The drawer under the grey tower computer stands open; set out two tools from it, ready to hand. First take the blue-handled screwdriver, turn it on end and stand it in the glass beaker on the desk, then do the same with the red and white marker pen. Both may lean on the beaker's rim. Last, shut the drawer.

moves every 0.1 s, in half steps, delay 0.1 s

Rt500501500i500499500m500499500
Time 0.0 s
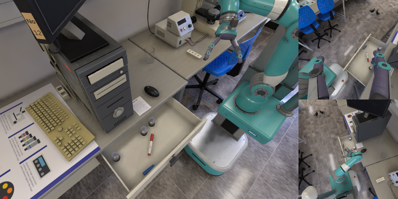C554 R570602374490565424401501514106t500437622i510562623m490562623e633577387

R493510495t500509500i500491500m500491500
R481526488t500512500i500488500m500488500
R464548479500500497500t500511500i500489500m500489500
R449566471t500508499i500490499m500490499
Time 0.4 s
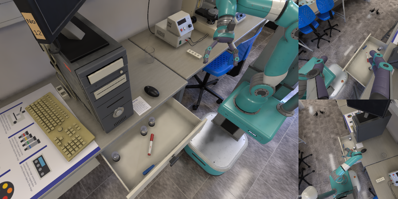C554 R566607371491565424401502514089t500448623i510551624m490551624e631578388

R438580462500502497500t500507499i500491499m500491499
R431590458500506497500t500506500i500496500m500496500
R430594456500508497500t500503500
R430596456500510497500t500505501i500492500m500492500
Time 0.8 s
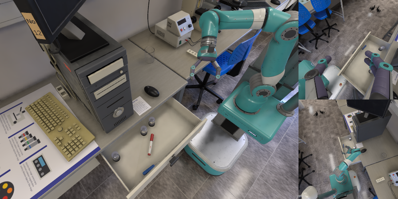C554 R552626363491565425401504516076t500455622i510544623m490544623e620580389

R431596455501512499500t500499500i500497500m500497500
R433594453501514499500t500502500i500499500m500499500
R433594453501514499500t500513499i500491500m500491500
R433596453503514500500t500502500i500501500m500501500
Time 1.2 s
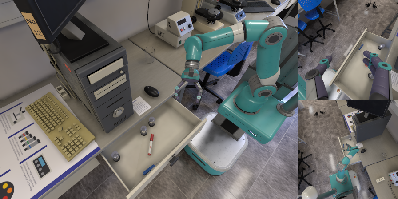C554 R537646353486566426403507524067t500458623i510540623m490540623e606585388

R433598453503516500500
R433598453503518500500
R435596453501520501500
R435598453503520503500
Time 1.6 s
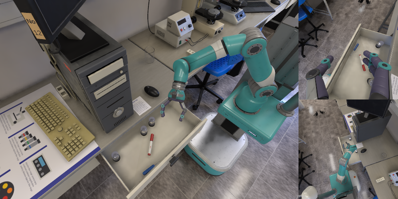C554 R524664344479567429406507534068t500458623i510541623m490541623e595592385

R435598453504520502500
R437600452504520502500
R440600452506520503500
R442602452506520503500
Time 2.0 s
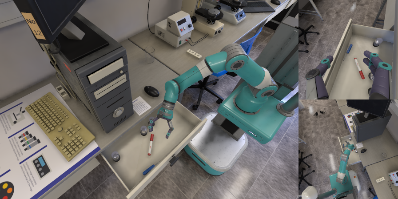C554 R509688333469569435412505548069t500458623i510541623m490541623e579609376

R444602451504520504500
R447604451504520504500
R454604450504520504500
R460606450504518504500
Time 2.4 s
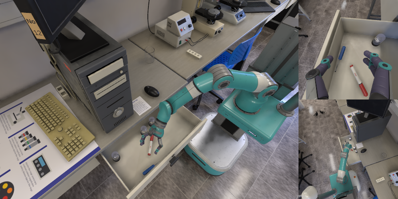C554 R499710323459571442420502560069t500458623i510541623m490541623e571628367

R471600454504514504500
R479588460501508504500
R488566470500504503500
R494548479
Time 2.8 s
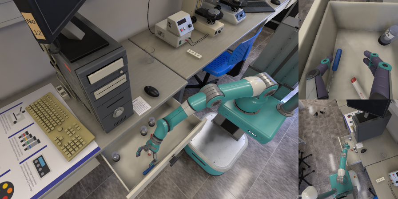C554 R494728315454571446424500565069t500458623i510541623m490541623e569644362

R496528487
R499514493
hold
hold
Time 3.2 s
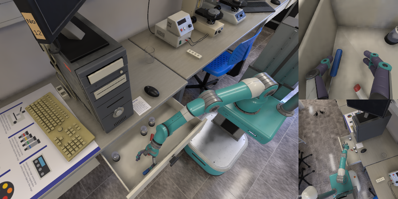C554 R494733313454571447424499565069t500458623i510541623m490541623e569652360

Rt500499500i500501500m500501500
R497502500t500492500i500508500m500508500
R496502501500502500500
R493504501500504500500
R492504500500504500500
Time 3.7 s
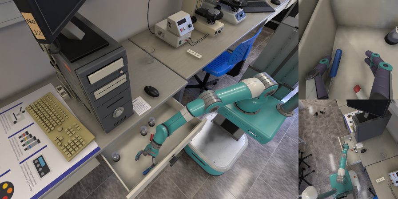C554 R493733313454571447424500565080t500452623i510547624m490547624e569653360

R493508498500504500500
R496510498500504500500i500501500m500501500
R496508496
R497508494500502500500
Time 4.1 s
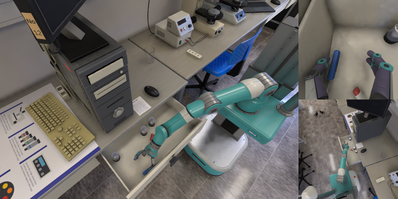C554 R492735313452571448426500568085t500450623i510549623m490549623e569656359

R499510496
R500510497500502500500
R499510499
R500510500
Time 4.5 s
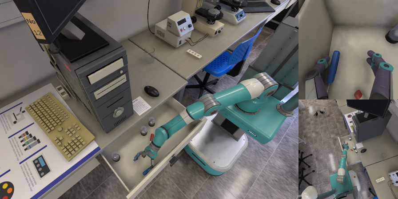C554 R492737312451571449427500569085t500450623i510549623m490549623e570658359

R500510500
R499508501
R499510501
R500512500
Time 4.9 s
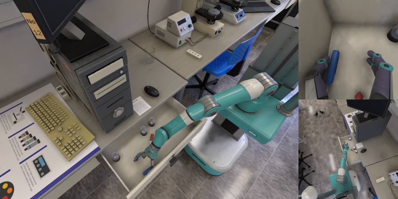C554 R491739312451571449427500569085t500450623i510549623m490549623e570662359

R500510500
R500508500
R500506500
hold
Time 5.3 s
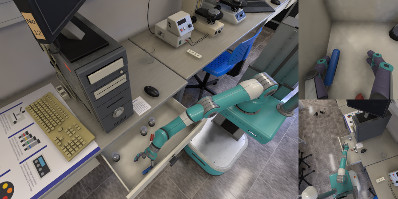C554 R491741312451571449427499569085t500450623i510549623m490549623e570664359

hold
R498502504501502501500t500505500i500496500m500495500
R495500510501504501500t500512500i500489500m500488500
R494498511501506501500i500489500
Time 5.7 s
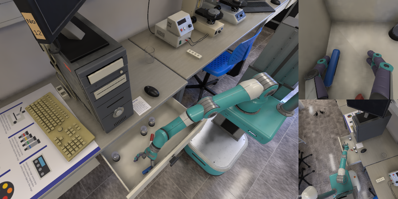C554 R491741312450571450428498569084t500450623i510549623m490549623e570663359

R494498514503506503500t500505500i500501500m500501500
R492498515504506504500t500504500i500496500m500495500
R494498517503506503500t500516498i500486499m500486499
R495498515503506503500t500499500i500496500m500496500
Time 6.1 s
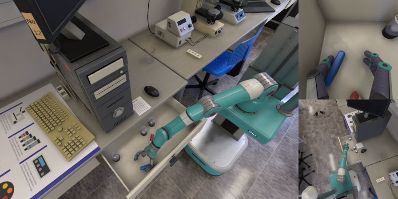C554 R490741315446571454431495572065t500461623i510541624m490540623e570661359

R497500514504506504500t500499500i500499500m500499500
R498500513506506503500t500495500i500503500
R501500510504506502500t500498500m500502500
R505500506501506501500
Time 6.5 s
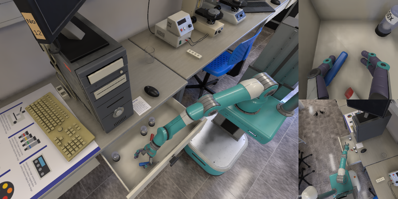C554 R489741319443571458435492575059t500463623i510536623m490536623e570659359

R513500505501504501500
R518500499
R521500497500502500500
R523502498
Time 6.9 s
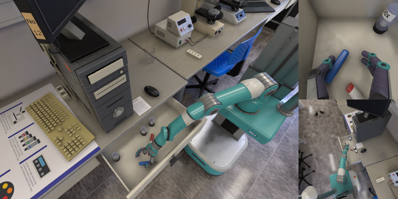C554 R492741319441570460437491577060t500462623i510536623m490537623e570655358

R521500499500502500500
R518500499500502500500
R511500500500502500500
R506500500
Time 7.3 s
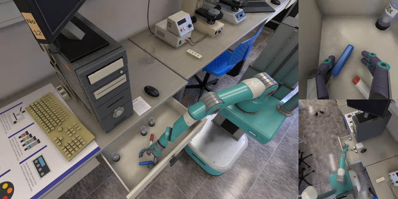C554 R496741319441570461438491578060t500462623i510536623m490537623e570652357

hold
hold
hold
Rt500504500i500495500m500495500
R500502500
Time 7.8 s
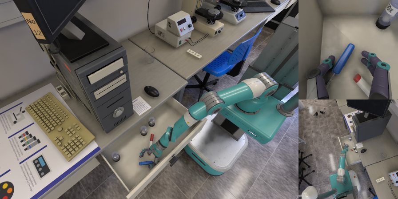C554 R496741319441570461438491578059t500463623i510536623m490536623e570651357

Rt500504500i500495500m500495500
Rt500504500i500495500m500495500
Rt500505500i500495500m500495500
Ri500495500m500495500
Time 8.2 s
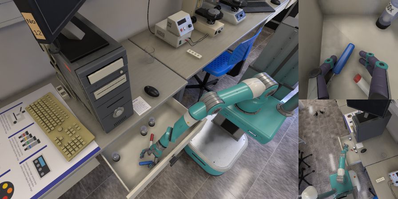C554 R496741319441570461438491578048t500468623i510530623m490530623e570651356

Rt500505500i500495500m500495500
Rt500505500i500495500m500495500
Rt500506500i500495500m500495500
Rt500506500i500495500m500494500
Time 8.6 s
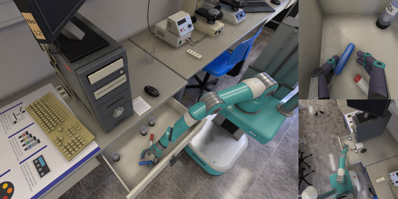C554 R496741319441570461438491578038t500473623i510525623m490525623e570651356

Rt500506500i500495500m500494500
Rt500506500i500495500m500494500
Rt500506500i500495500m500494500
Rt500506500i500495500m500494500
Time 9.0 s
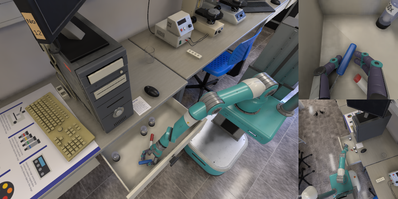C554 R496741319441570461438491578023t500480623i510519623m490518623e570651356

Rt500506500i500494500m500494500
Rt500501500i500499500m500494500
Rt500500499m500494499
Rm500497500
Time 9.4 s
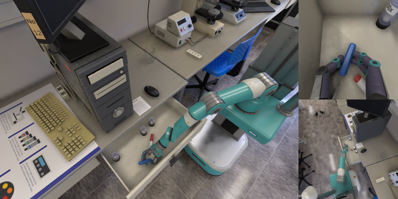C554 R496741319441570461438491578018t500482623i510517624m490512624e570651357

Rt500510497i500493498m500496498
Rt500518494i500488496m500491496
Rt500521491i500484494m500487494
Rm500485493
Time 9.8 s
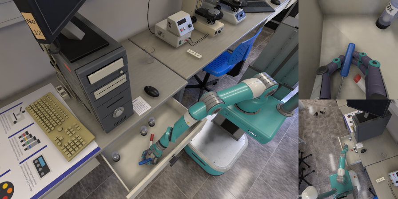C554 R496741319440570461438491578013t500487622i510515623m490512624e570651357

Rt500517492m500484493
Rt500516493
Rt500513495i500487495m500485494
R500504500t500511496i500489496m500487495
hold
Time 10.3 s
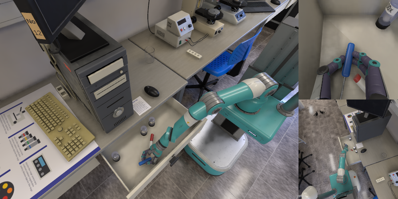C554 R496741319440570461438491578012t500487622i510515623m490512624e570651357

Rt500512495i500489496m500487494
Rt500514494i500487496m500485494
R501506499t500516493i500486495m500484493
hold
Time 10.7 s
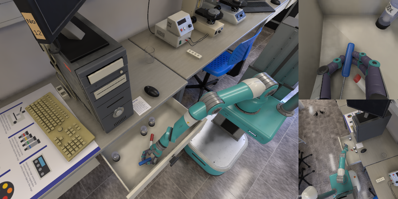C554 R496741319440570461438491578012t500487622i510515623m490512623e570651357

hold
Ri500485494
R500508500
hold
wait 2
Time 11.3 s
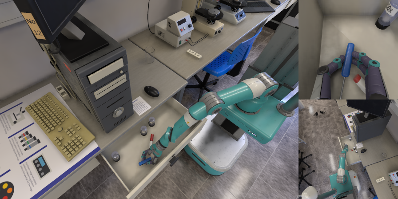C554 R496741319440570461438490578012t500487622i510515623m490512623e570652357

hold
R503508500
hold
hold
Ri500486495m500483493
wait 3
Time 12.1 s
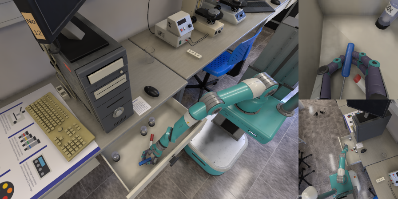C554 R496741319440570461438490578012t500487622i510515623m490512623e570651357

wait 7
R501494501
R503480503
R509466510500496500500m500483491
R520464522500492500500t500510496i500491497m500486493
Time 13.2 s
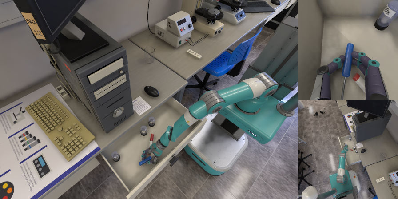C554 R497737320441570461437490577012t500487622i510514623m490512624e570647357

R535472541500486500500
R549484556500478500500t500512495
R558492563500474500500t500514494i500490496m500485493
R561498566501470499500t500516493i500488495m500484492
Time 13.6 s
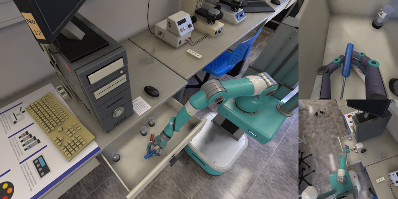C554 R505733329445570454429490570012t500486622i510513623m490512623e569638362

R561504566501468499500m500483492
R560510565499468499500
R556516560499472499500t500516493
R552520553499474499500
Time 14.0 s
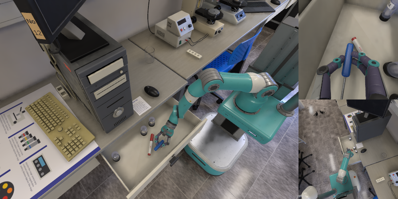C554 R518734342457570443415490553012t500486622i510513623m490512623e568633375

R542522543500480500500
R531522534500486500500t500513495i500490496m500485493
R520522522501492499500t500511496i500492497m500487494
R511520512501496499500
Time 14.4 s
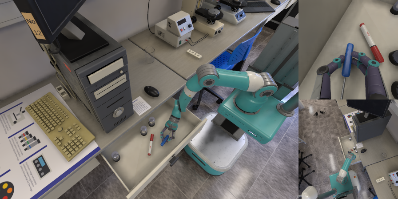C554 R527739351465570438409490541012t500486622i510513623m490512623e567636385

R504512504
hold
hold
hold
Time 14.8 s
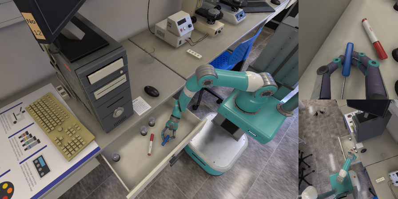C554 R527741351465570438409490540012t500486622i510513623m490512623e566638386

R499504499t500506498i500496499m500493497
R499508499t500499500i500500501m500499500
Rt500499500i500502500m500502500
Rt500498500i500503500m500503500
Rt500497500i500505500m500504500
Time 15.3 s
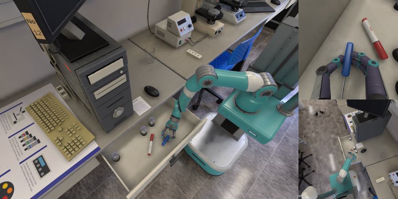C554 R527741351465570438409490540015t500484623i510513622m490512623e566638386

Rt500493499i500510500m500511500
R500504500t500491499i500511500m500514500
Rt500494500i500506501m500515501
Rm500513501
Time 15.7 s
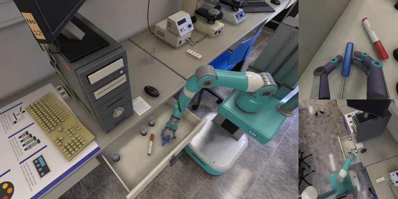C554 R527741351465571438409490540030t500476622i510523623m490519622e566638386

R500494500m500510501
R500472500
R499454496499498496500m500500501
R496452490503494486500m500495501
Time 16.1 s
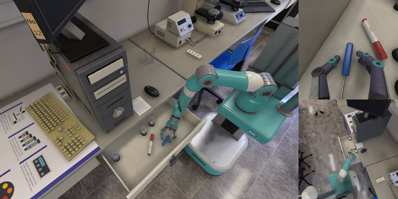C554 R527739351465571438409490540038t500475622i510524624m490530623e567636386

R495462486508490476500m500494500
R494478484514490471500
R492492486517492468500
R492500486521496470500
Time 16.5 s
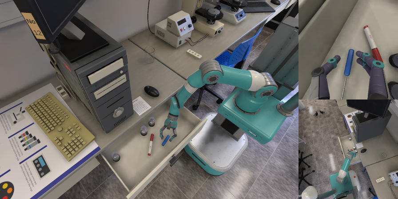C554 R527731349480578441406502535035t500475622i510524624m490525623e569629383

R495504486525500471500m500499500
R495506486528504471500
R493508487532506473500
R493508490538508476500
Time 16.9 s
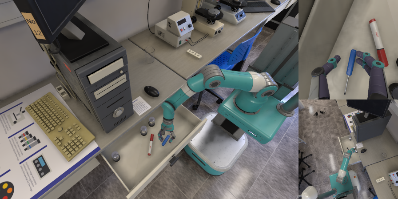C554 R526732346499589455408516535035t500475622i510524624m490524623e568631376

R493508490545512481500
R493508493550514486500
R493506495551514491500
R493504495551514496500
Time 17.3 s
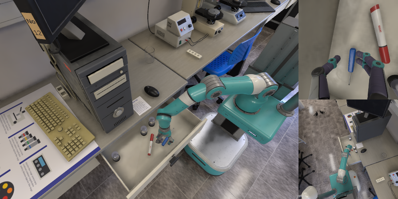C554 R524734344511599488414515549035t500475622i510524624m490524623e569639363

R494504497544512500500
R496502498532510503500
R499502501520506504500
R500500500511502503500
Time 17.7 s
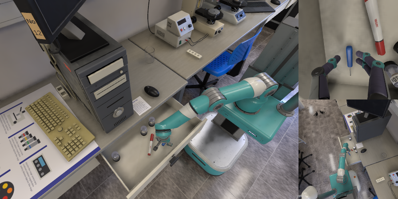C554 R523734344511598513419501558035t500475622i510524624m490524623e570646357

hold
hold
R503510503500498500500
R505520506500496500500
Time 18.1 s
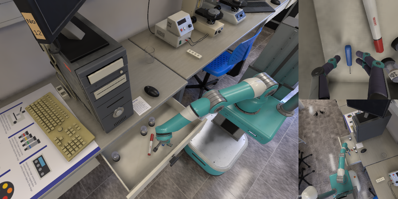C554 R523735344510598518419497559035t500475622i510524624m490524623e571647356

R507526510500496500500
R505528509
R504524507500498500500
R504516504
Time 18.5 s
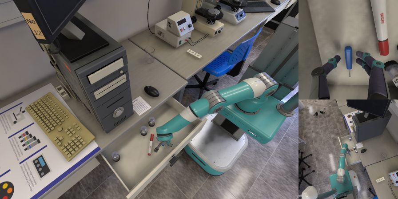C554 R524739346510598519418497557035t500475622i510524624m490524623e570648356

R503508503
hold
hold
R500504500t500506500i500494500m500495500
R500508500
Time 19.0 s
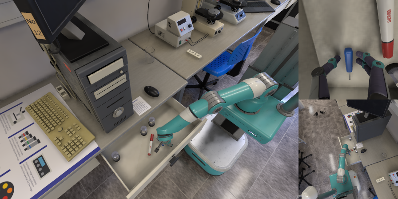C554 R525741347509598519418497557033t500476622i510523623m490523623e570649356

Rt500506500m500495500
Rt500506500i500494500m500495500
Rt500506500m500495500
Rt500506500m500495500
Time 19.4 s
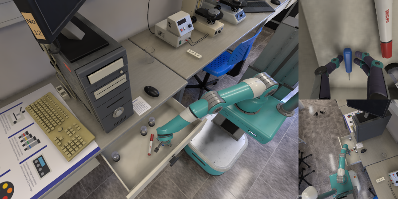C554 R524742347509598519418496557022t500483622i510521623m490518623e570650356

Rt500506500i500494500m500495500
Rt500501500m500499500
hold
Ri500494499
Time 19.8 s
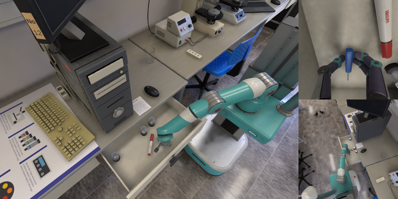C554 R524742347509598519418496557017t500486623i510519623m490516624e570650356

Ri500494500
hold
hold
Ri500495500
hold
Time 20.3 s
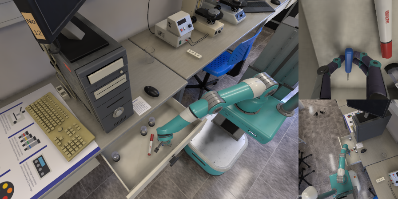C554 R524742347509598519418496557017t500486623i510517623m490516624e570650356

Ri500497500
Rt500508497i500494498m500494498
Rt500515494i500489497m500489496
Rt500519491i500485495m500485494
hold
Rm500485494
Rt500516492
R503504500
R500488494
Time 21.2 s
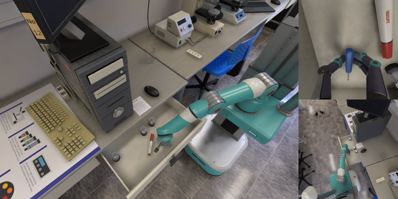C554 R524742347509598519418497557013t500489622i510516623m490515623e570650356

R496466490
R486440494499502501500t500514493i500488496m500487495
R481424503497504503500t500511495i500490497m500489496
R476410525494508505500
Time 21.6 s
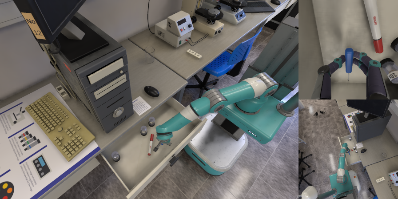C554 R522731346508598518418497558013t500488622i510516623m490515623e571643357

R471400546491512511500
R471396560489514515500
R473396568487516518500
R474400575482518519500t500513495m500488496
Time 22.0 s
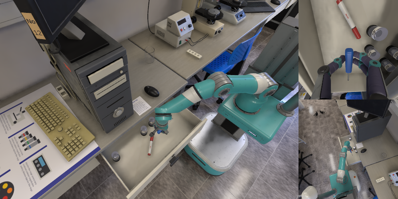C554 R516709357499600509425494566013t500488622i510516623m490515623e573622367

R476402580479520519500t500514493i500488496m500487495
R478404583479522522500t500516492i500487495m500486494
R482406587479522522500t500517492i500486495m500485494
R485410590479524522500t500512495i500490497m500489496
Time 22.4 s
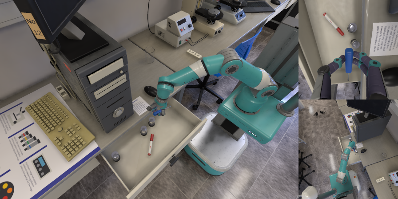C554 R511691372486599496436494577013t500488622i510516623m490514623e578609377

R485416593479524522500
R486422597481524523500
R489426603482524525500
R489432606485524525500
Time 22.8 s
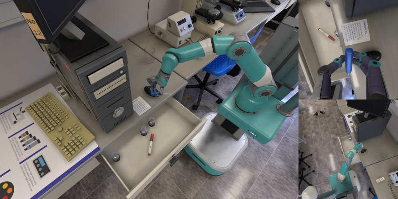C554 R508673393467593486452497587013t500488622i510516623m490515623e587599390

R487438610485522525500
R487446613486522526500
R487454616489522526500
R488458617490524528500
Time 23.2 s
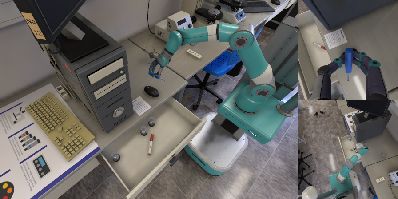C554 R505659419445582483469499595013t500488622i510516623m490515623e594596403

R488462620490524528500
R489466621493524528500t500513494
R489468621495524530500t500515493i500488495m500488495
R492474621495522530500t500516492i500487495m500486495
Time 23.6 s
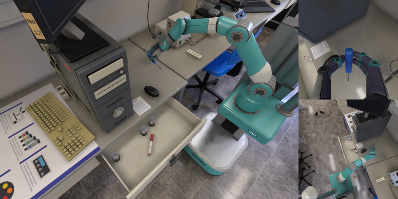C554 R503652442429570489484500599013t500488622i510516623m490515623e596598411

R494476623497522530500t500517492i500486495
R495480622500522530500i500487495
R495484619503520530500
R497490606506518527500
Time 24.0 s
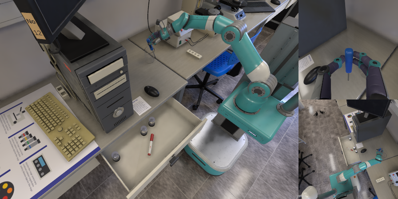C554 R501646472414551501501500600013t500488622i510515623m490514623e597607426

R498494589509514524500
R497496565509510519500
R497500544505508512500
R499500523503506506500t500514493i500489496m500487495
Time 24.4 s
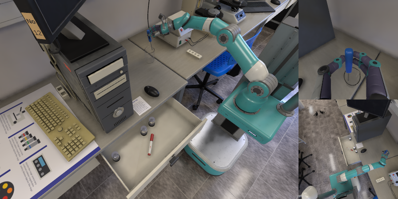C554 R501645486409539510509496600013t500488622i510515623m490514623e597614431

R500500508503502503500t500512495i500491497m500490496
R500500503
hold
hold
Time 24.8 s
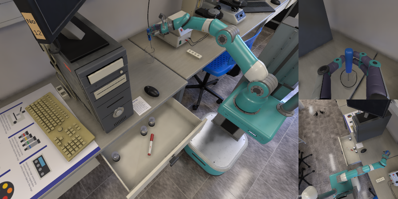C554 R501645488408537512511495599013t500488622i510515623m490515623e596616433

hold
R493508501500500497500
R487520504499500493500
R487536507498500491500
R491548505499500493500
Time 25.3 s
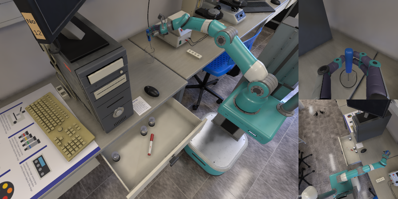C554 R499648489409540512510495599013t500488622i510515623m490515623e594620434

R496556501500500492500
R497556500499502493500
R500556500500502494500
R503556500500500494500
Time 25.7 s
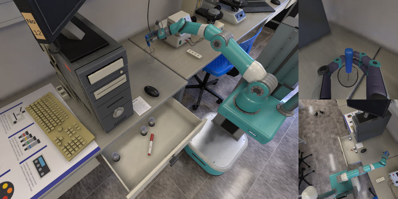C554 R498660490412545512511495599013t500488622i510515623m490515623e592625435

R503548500
R503540500500500497500
R503532500
R501522499500500497500
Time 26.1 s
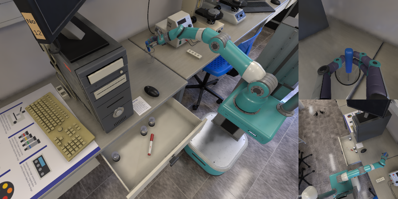C554 R499670490413548512510494599013t500488622i510515623m490515623e592628436

R503516500
R504514499
hold
hold
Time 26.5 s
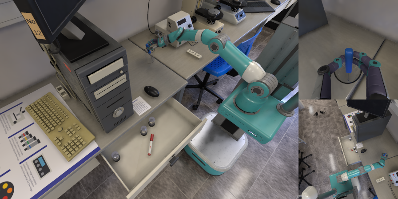C554 R500673489413548512510494599013t500488622i510515623m490515623e592628436

hold
Rt500506498i500495499m500495499
R501498499t500499500i500499500m500499500
Rt500499500i500501500m500501500
Rt500498500i500503500m500503500
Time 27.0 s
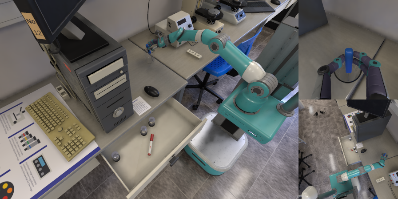C554 R500673489413548512510494599015t500486623i510516623m490515623e592628436

Rt500497500i500504500m500504500
Rt500490500i500508500m500508500
Rm500506500
Ri500504500
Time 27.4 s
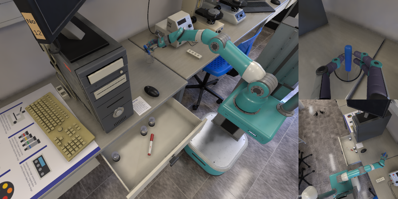C554 R500673489413548512510494599027t500480623i510522623m490521623e592628436

Ri500501500
R506494500m500501500
R520480498
R536462492497500500500
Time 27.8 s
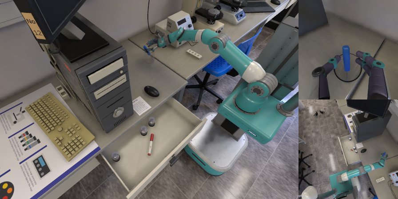C554 R501672489413548512510494599034t500475623i510524623m490523623e593625435

R549450479494500497500
R553452457486502494500
R544468421475504488500
R533488394465506483500
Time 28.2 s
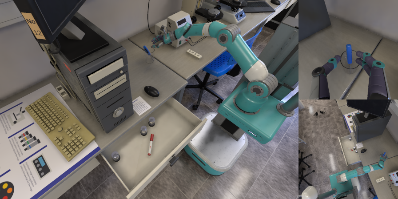C554 R509664485414550510511499599034t500475623i510524623m490523623e598612432

R522504379460508480500
R515514377458510478500
R509520377460512477500
R506524377461512476500
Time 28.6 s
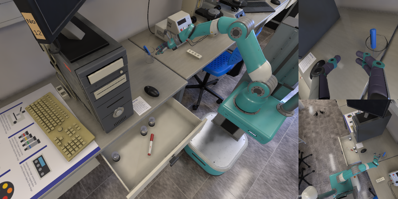C554 R515663461422562501519523595034t500475623i510524623m490523623e602598420

R505528378464512476500
R503530380464514476500
R503532380467516476500
R503532383470516473500
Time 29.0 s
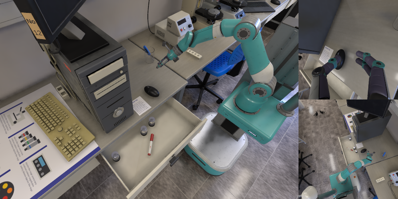C554 R516669435432573490534543583034t500475623i510524623m490523623e601593409

R503536383471518475500
R502538384473520473500
R503540385476520474500
R502546387477520472500
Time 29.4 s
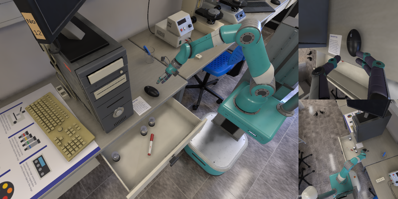C554 R517677410445581482553551568034t500475623i510524623m490523623e598592400

R499552390481520471500
R496556392484520471500
R497562394487522471500
R496566398490524471500
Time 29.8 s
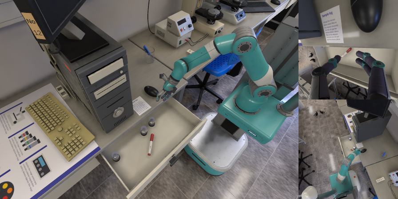C554 R517689383461589478574545550034t500475623i510524623m490523623e588598388

R494570402494524473500
R491576405497524473500
R491582410500524473500
R489588417504526472500
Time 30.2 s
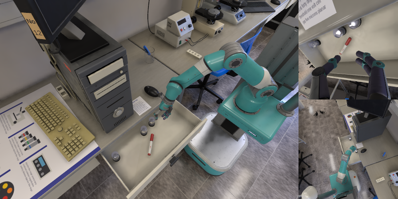C554 R516705362477595480589529534034t500475623i510524623m490523623e577611376

R487594427507528475500
R484592447509524481500
R480584472509518486500
R479568495505512493500
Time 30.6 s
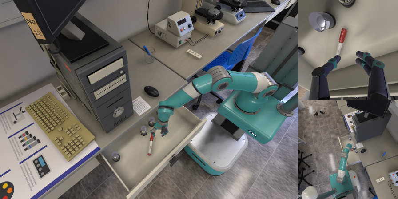C554 R513725349491599489598511519034t500475623i510524623m490523623e569633367

R481546509500506497500
R485526514
R491512508
R496504504
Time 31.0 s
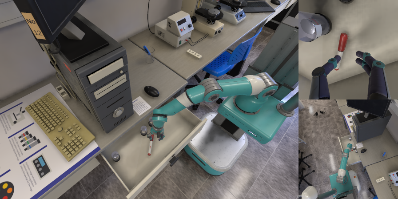C554 R510734350494599490599508515034t500475623i510524623m490523623e567642368

hold
hold
hold
R494508505
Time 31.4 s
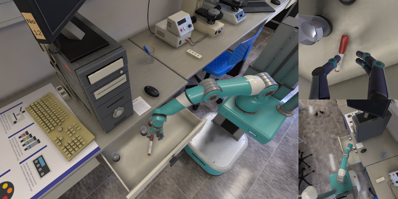C554 R509734350493599490598508515034t500475623i510524623m490523623e567642368

R487518512
R482526516
R484528518
R487522515
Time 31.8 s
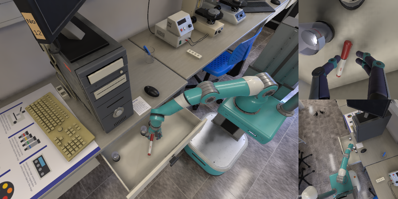C554 R506739353493599490599508515034t500475623i510524623m490523623e566650370

R490516512
hold
hold
hold
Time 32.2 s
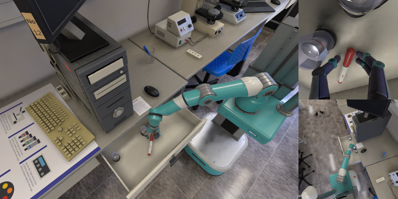C554 R505741355493599490598508515034t500475623i510524623m490523623e566654371

R500504500t500505500i500496500m500495500
R499508499t500506500i500495500
Rt500506500m500494500
Rt500506500i500495501m500494500
Rt500506500i500496501m500494500
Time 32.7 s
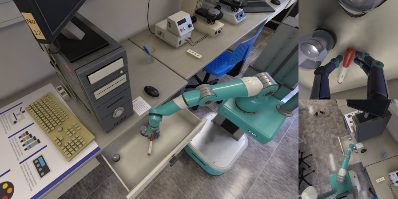C554 R505741355493599490599508515023t500482623i510521623m490518623e566655371

Rt500506500i500496501m500494500
Rt500506500i500495500m500494500
Rt500501499i500495500m500499499
Rt500505498i500498499m500496498
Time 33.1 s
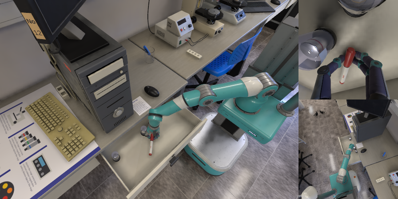C554 R505741355493599490599508515016t500486623i510519623m490514624e566655371

Rt500512495i500493498m500491496
Rt500518492i500489497m500486495
Rt500519490i500487496m500485494
Rt500518491
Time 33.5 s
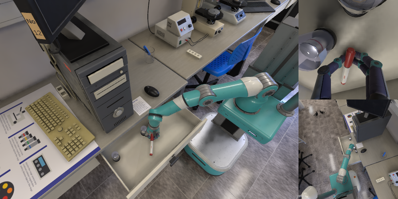C554 R505742355493599490599508515013t500488622i510518622m490513623e566655371

Rm500484494
R500504500
hold
hold
R506490492
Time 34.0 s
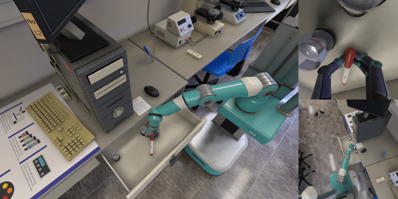C554 R505742355493599490599508515013t500488622i510517622m490513623e566655371

R515474484
R522456477501500501500
R526442476501498504500
R526422490502494511500
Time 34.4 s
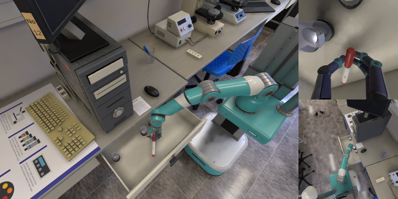C554 R509733351492599490598510516013t500488622i510517622m490513623e568641368

R524404511505490520500
R518394538507486526500
R512392557510482529500
R505396574514480530500
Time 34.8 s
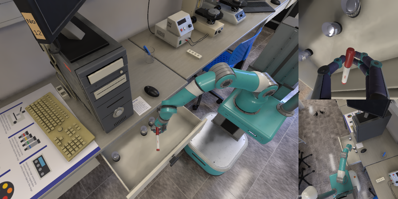C554 R512714355477597493594524524013t500488622i510517622m490513623e573620369

R502402582516480532500
R499410588517482530500
R495416595519482529500
R492424600523482528500
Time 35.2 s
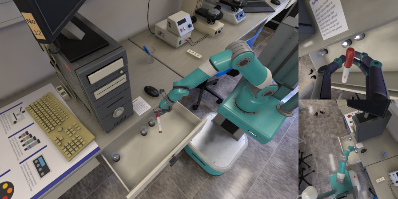C554 R512694373455589499581541541013t500488622i510517622m490513623e585601377

R491428606524484526500
R491432609526484525500
R488436611527486524500
R488440614530486521500
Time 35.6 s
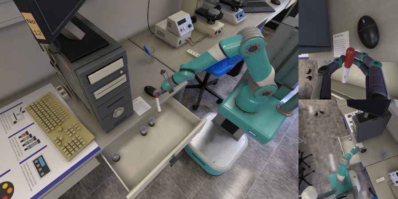C554 R510677399436577509565547560013t500488622i510517622m490513623e596591388

R488442617533486521500
R491442620533488521500
R491444623535488520500
R491446623538490517500
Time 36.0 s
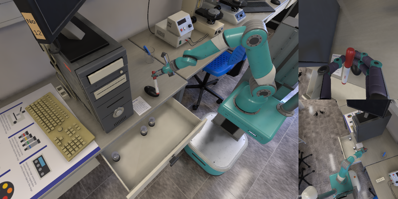C554 R508665424425563519551539577013t500488622i510517622m490513623e600589396

R489448621538490517500
R492452621540490517500
R494454623540492517500
R494456623540492517500
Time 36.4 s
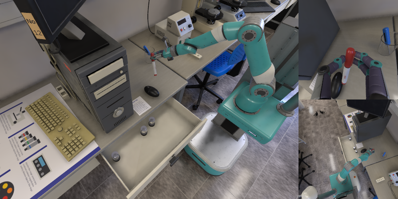C554 R506654450416546529541520589013t500488622i510517622m490513623e601592406

R494462623542492516500
R496468623542494516500t500516492m500483492
R498474622542496516500
R498484610538498514500
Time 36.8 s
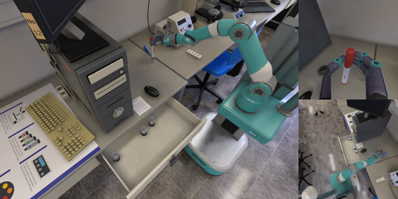C554 R505647476410527535535496593013t500488622i510517622m490513623e599599418

R498492592533498513500
R499500566525498510500
R501504545515500508500
R500502524508500503500
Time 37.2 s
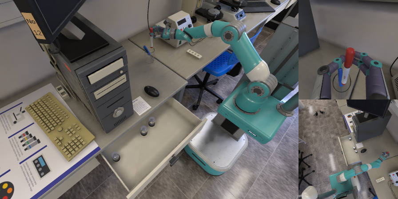C554 R505646491408514538535481592013t500488622i510517622m490513623e598608427

R501502510504500502500
R500500503
hold
hold
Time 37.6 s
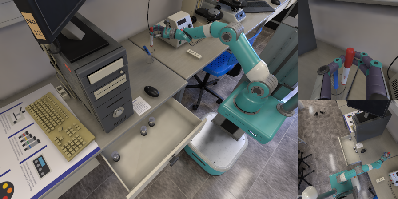C554 R505646493408513538535480591013t500488622i510517622m490513623e597609428

hold
R499512499
R499524499501500501500
R499538499500500503500
R500548497
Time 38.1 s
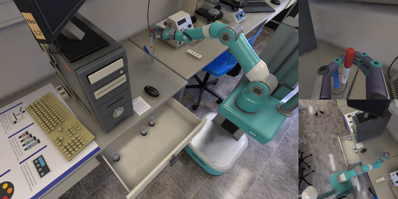C554 R505649493408512538535480591013t500488622i510517622m490513623e596612429

R500556497
R501556499501500501500
R500556500
R500554500
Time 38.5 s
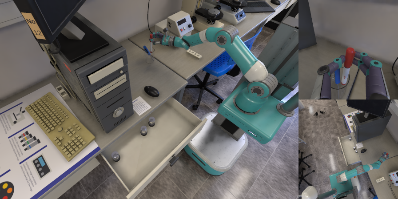C554 R505661492408511538535480591013t500488622i510517622m490513623e594618432

R500546500
R501538499
R501528499
R500524500
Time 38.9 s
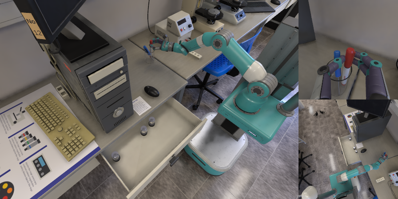C554 R505670492408511538536480591013t500488622i510517622m490513623e592623434

R500518500
R500514500
hold
hold
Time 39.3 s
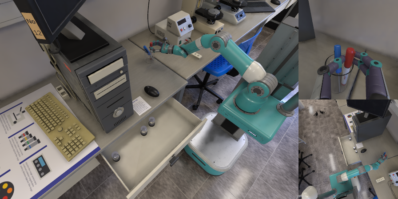C554 R505673492408510538535480591013t500488622i510517622m490513623e592625434

hold
R501504499t500509496i500494498m500492497
Rt500499500i500499500m500499500
Rt500498500i500501500m500501500
R501502501t500498500i500503500m500502500
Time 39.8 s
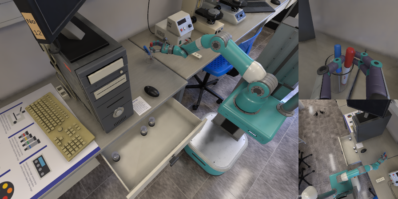C554 R505674492408510538535480591015t500486622i510518622m490514623e592625434

Rt500497500i500504500m500504500
Rt500490500i500508500m500509500
hold
Ri500503501
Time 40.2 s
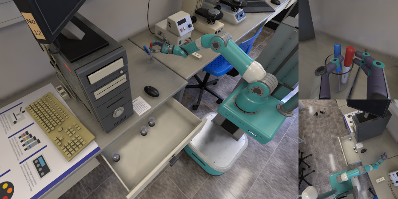C554 R505674492408511538535480591030t500478622i510524622m490521623e592625434

R509494495i500499501
R526484490
R546476476
R558470460499500499500
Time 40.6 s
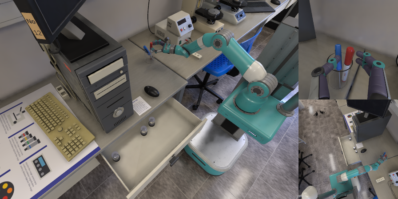C554 R511671490408511538536480591034t500475622i510524623m490524623e594619433

R561476433495504494500
R553490405491508490500
R540504384486508485500
R530514377485508484500
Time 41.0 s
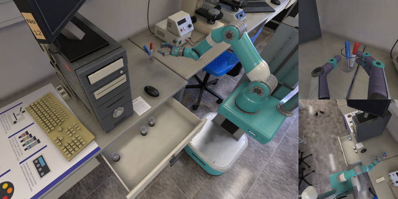C554 R521668475411517541538483591034t500475622i510524623m490524623e598606426

R525520374488508484500
R521524372488508484500
R518526372488508484500
R516526373491508484500
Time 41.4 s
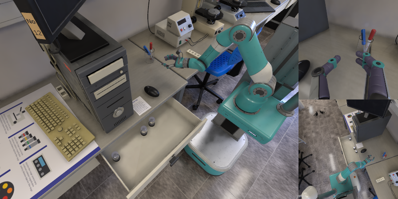C554 R526672448416531544542486590034t500475622i510524623m490524623e598596411

R516526373492506486500
R518526375492504486500
R516526376491504487500
R516526376492504488500
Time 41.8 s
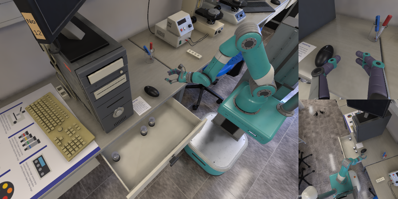C554 R531679418423543546545488588034t500475622i510523623m490524623e595592389

R518528378493504490500
R519528376493504490500
R519528376493504490500
R519528376493502493500
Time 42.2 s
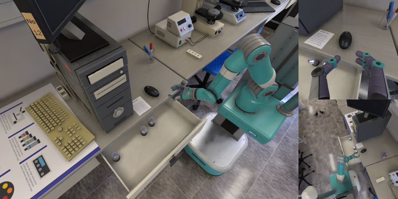C554 R535685392427551546547488587034t500475622i510523623m490524623e595593371

R519528376495502494500
R521528378495504494500
R521530378493504495500
R519532379492502497500
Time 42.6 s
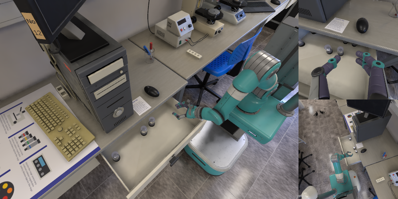C554 R539691365430555546549490587034t500475622i510523623m490524623e597598353

R519534379492502497500
R518536380493504495500
R518542380493504495500
R516546385492504497500
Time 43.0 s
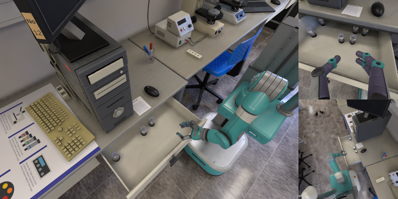C554 R543699339433559545551493586034t500475622i510523623m490524623e601608337

R513554387492504497500
R509562391492502497500
R501574398493502498500
R494586411492502500500
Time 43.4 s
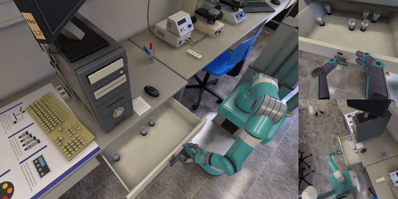C554 R545712316435562544554496584034t500475622i510523623m490524623e603625325

R486594429492502500500
R481596450492500500500
R480584475
R482562498
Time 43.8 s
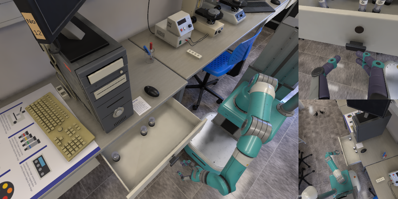C554 R543730305436564542555499584034t500475622i510523623m490524623e602643320

R488538508
R493516507
R497504503
hold
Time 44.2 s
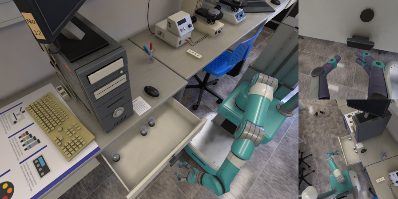C554 R541737305436564542554500584034t500475622i510523623m490524623e601652320

hold
R490504509
R479510522
R472508531
R467502535
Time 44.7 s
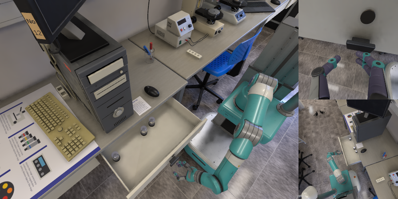C554 R538738308436565541554500584033t500475622i510522623m490524623e598652322

R451500550501502501500i500502501
R439500564501504501500i500503501
R429500574501504501500i500504501
R426500579501506501500
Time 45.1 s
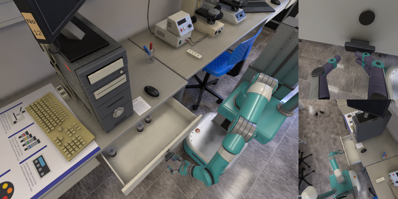C554 R530738317436564543556500583033t500475622i510521622m490524623e593652325

R425500580503508503500i500505502
R425500580503508503500i500506502
R425498580503506503500
R426498579501504501500i500508503
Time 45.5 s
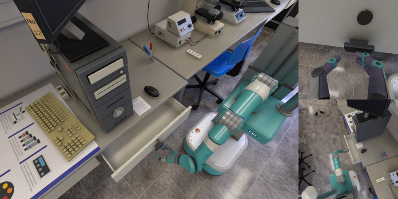C554 R514738335438563548561500579032t500475622i510520622m490524623e581654337

R432498576501502501500
R439500570501502501500i500509503
R451500556i500510502
R464500541i500511502
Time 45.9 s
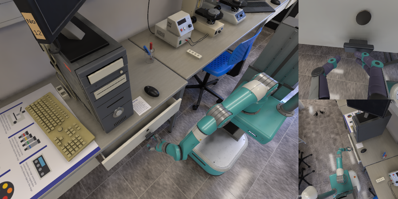C554 R502738348439562549563500578032t500475622i510520623m490524623e576657344

R479500525i500511502
R490500512i500512502
hold
Ri500512502
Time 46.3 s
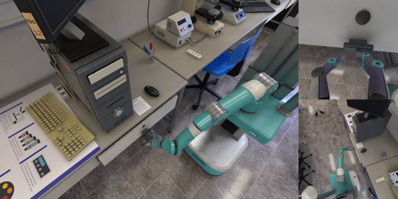C554 R497738352439562549563500578033t500475622i510522623m490524623e575659348

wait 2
R495500507i500512502
R494500508
R493500510i500512502
R494500511i500512502
R494500511
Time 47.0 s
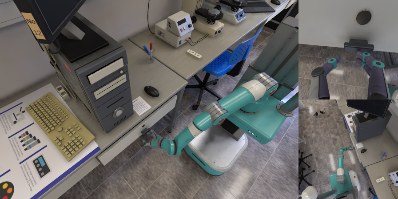C554 R497738353439562549563500578034t500475622i510523623m490524623e574659348

R494500508i500513502
R494500508
R494500508
R493500510
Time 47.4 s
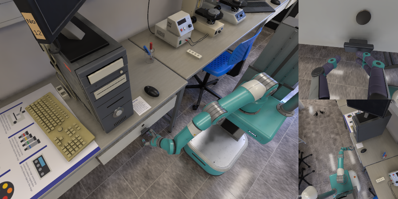C554 R496738354439562549563500578034t500475622i510524623m490524623e574659349

hold
R494500508i500512501
R500500500
hold
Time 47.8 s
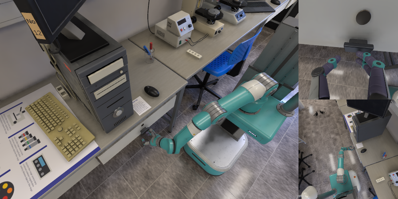C554 R496738354439562549563500578034t500475622i510524623m490524623e574660349

hold
Ri500506501
R498500504i500504501
Ri500503501
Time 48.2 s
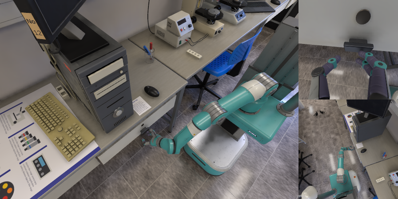C554 R496738354439562550563500578037t500475622i510529624m490524623e574659349

R503500497t500492500i500512500m500508500
R513498485
R528492469i500508499
R544480454i500497499
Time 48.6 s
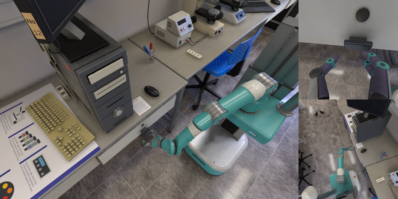C554 R499738351439561549563500578052t500468622i510539624m490530623e575657347

R549470447i500493499
R547464448
R539466456
R528472469
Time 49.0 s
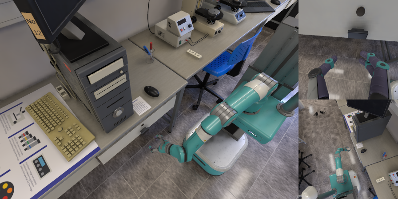C554 R509731340438561549562500578050t500467622i510533623m490531623e580648339

R516482482
R507492493
hold
R500500500
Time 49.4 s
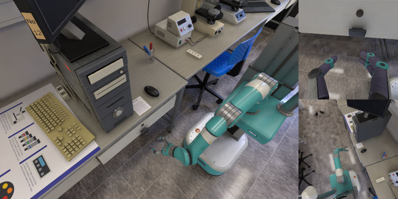C554 R511728338438561549563500578050t500467622i510532623m490531623e581645338

hold
hold
hold
hold
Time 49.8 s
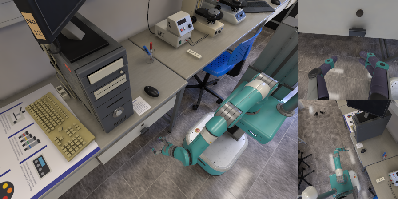C554 R511728338439561549563500578050t500467622i510532623m490531623e581645338

hold
hold
hold
hold
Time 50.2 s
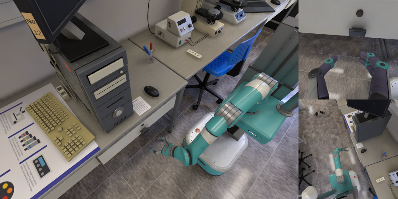C554 R511728338439561549563500578050t500467622i510532623m490531623e581645338

done
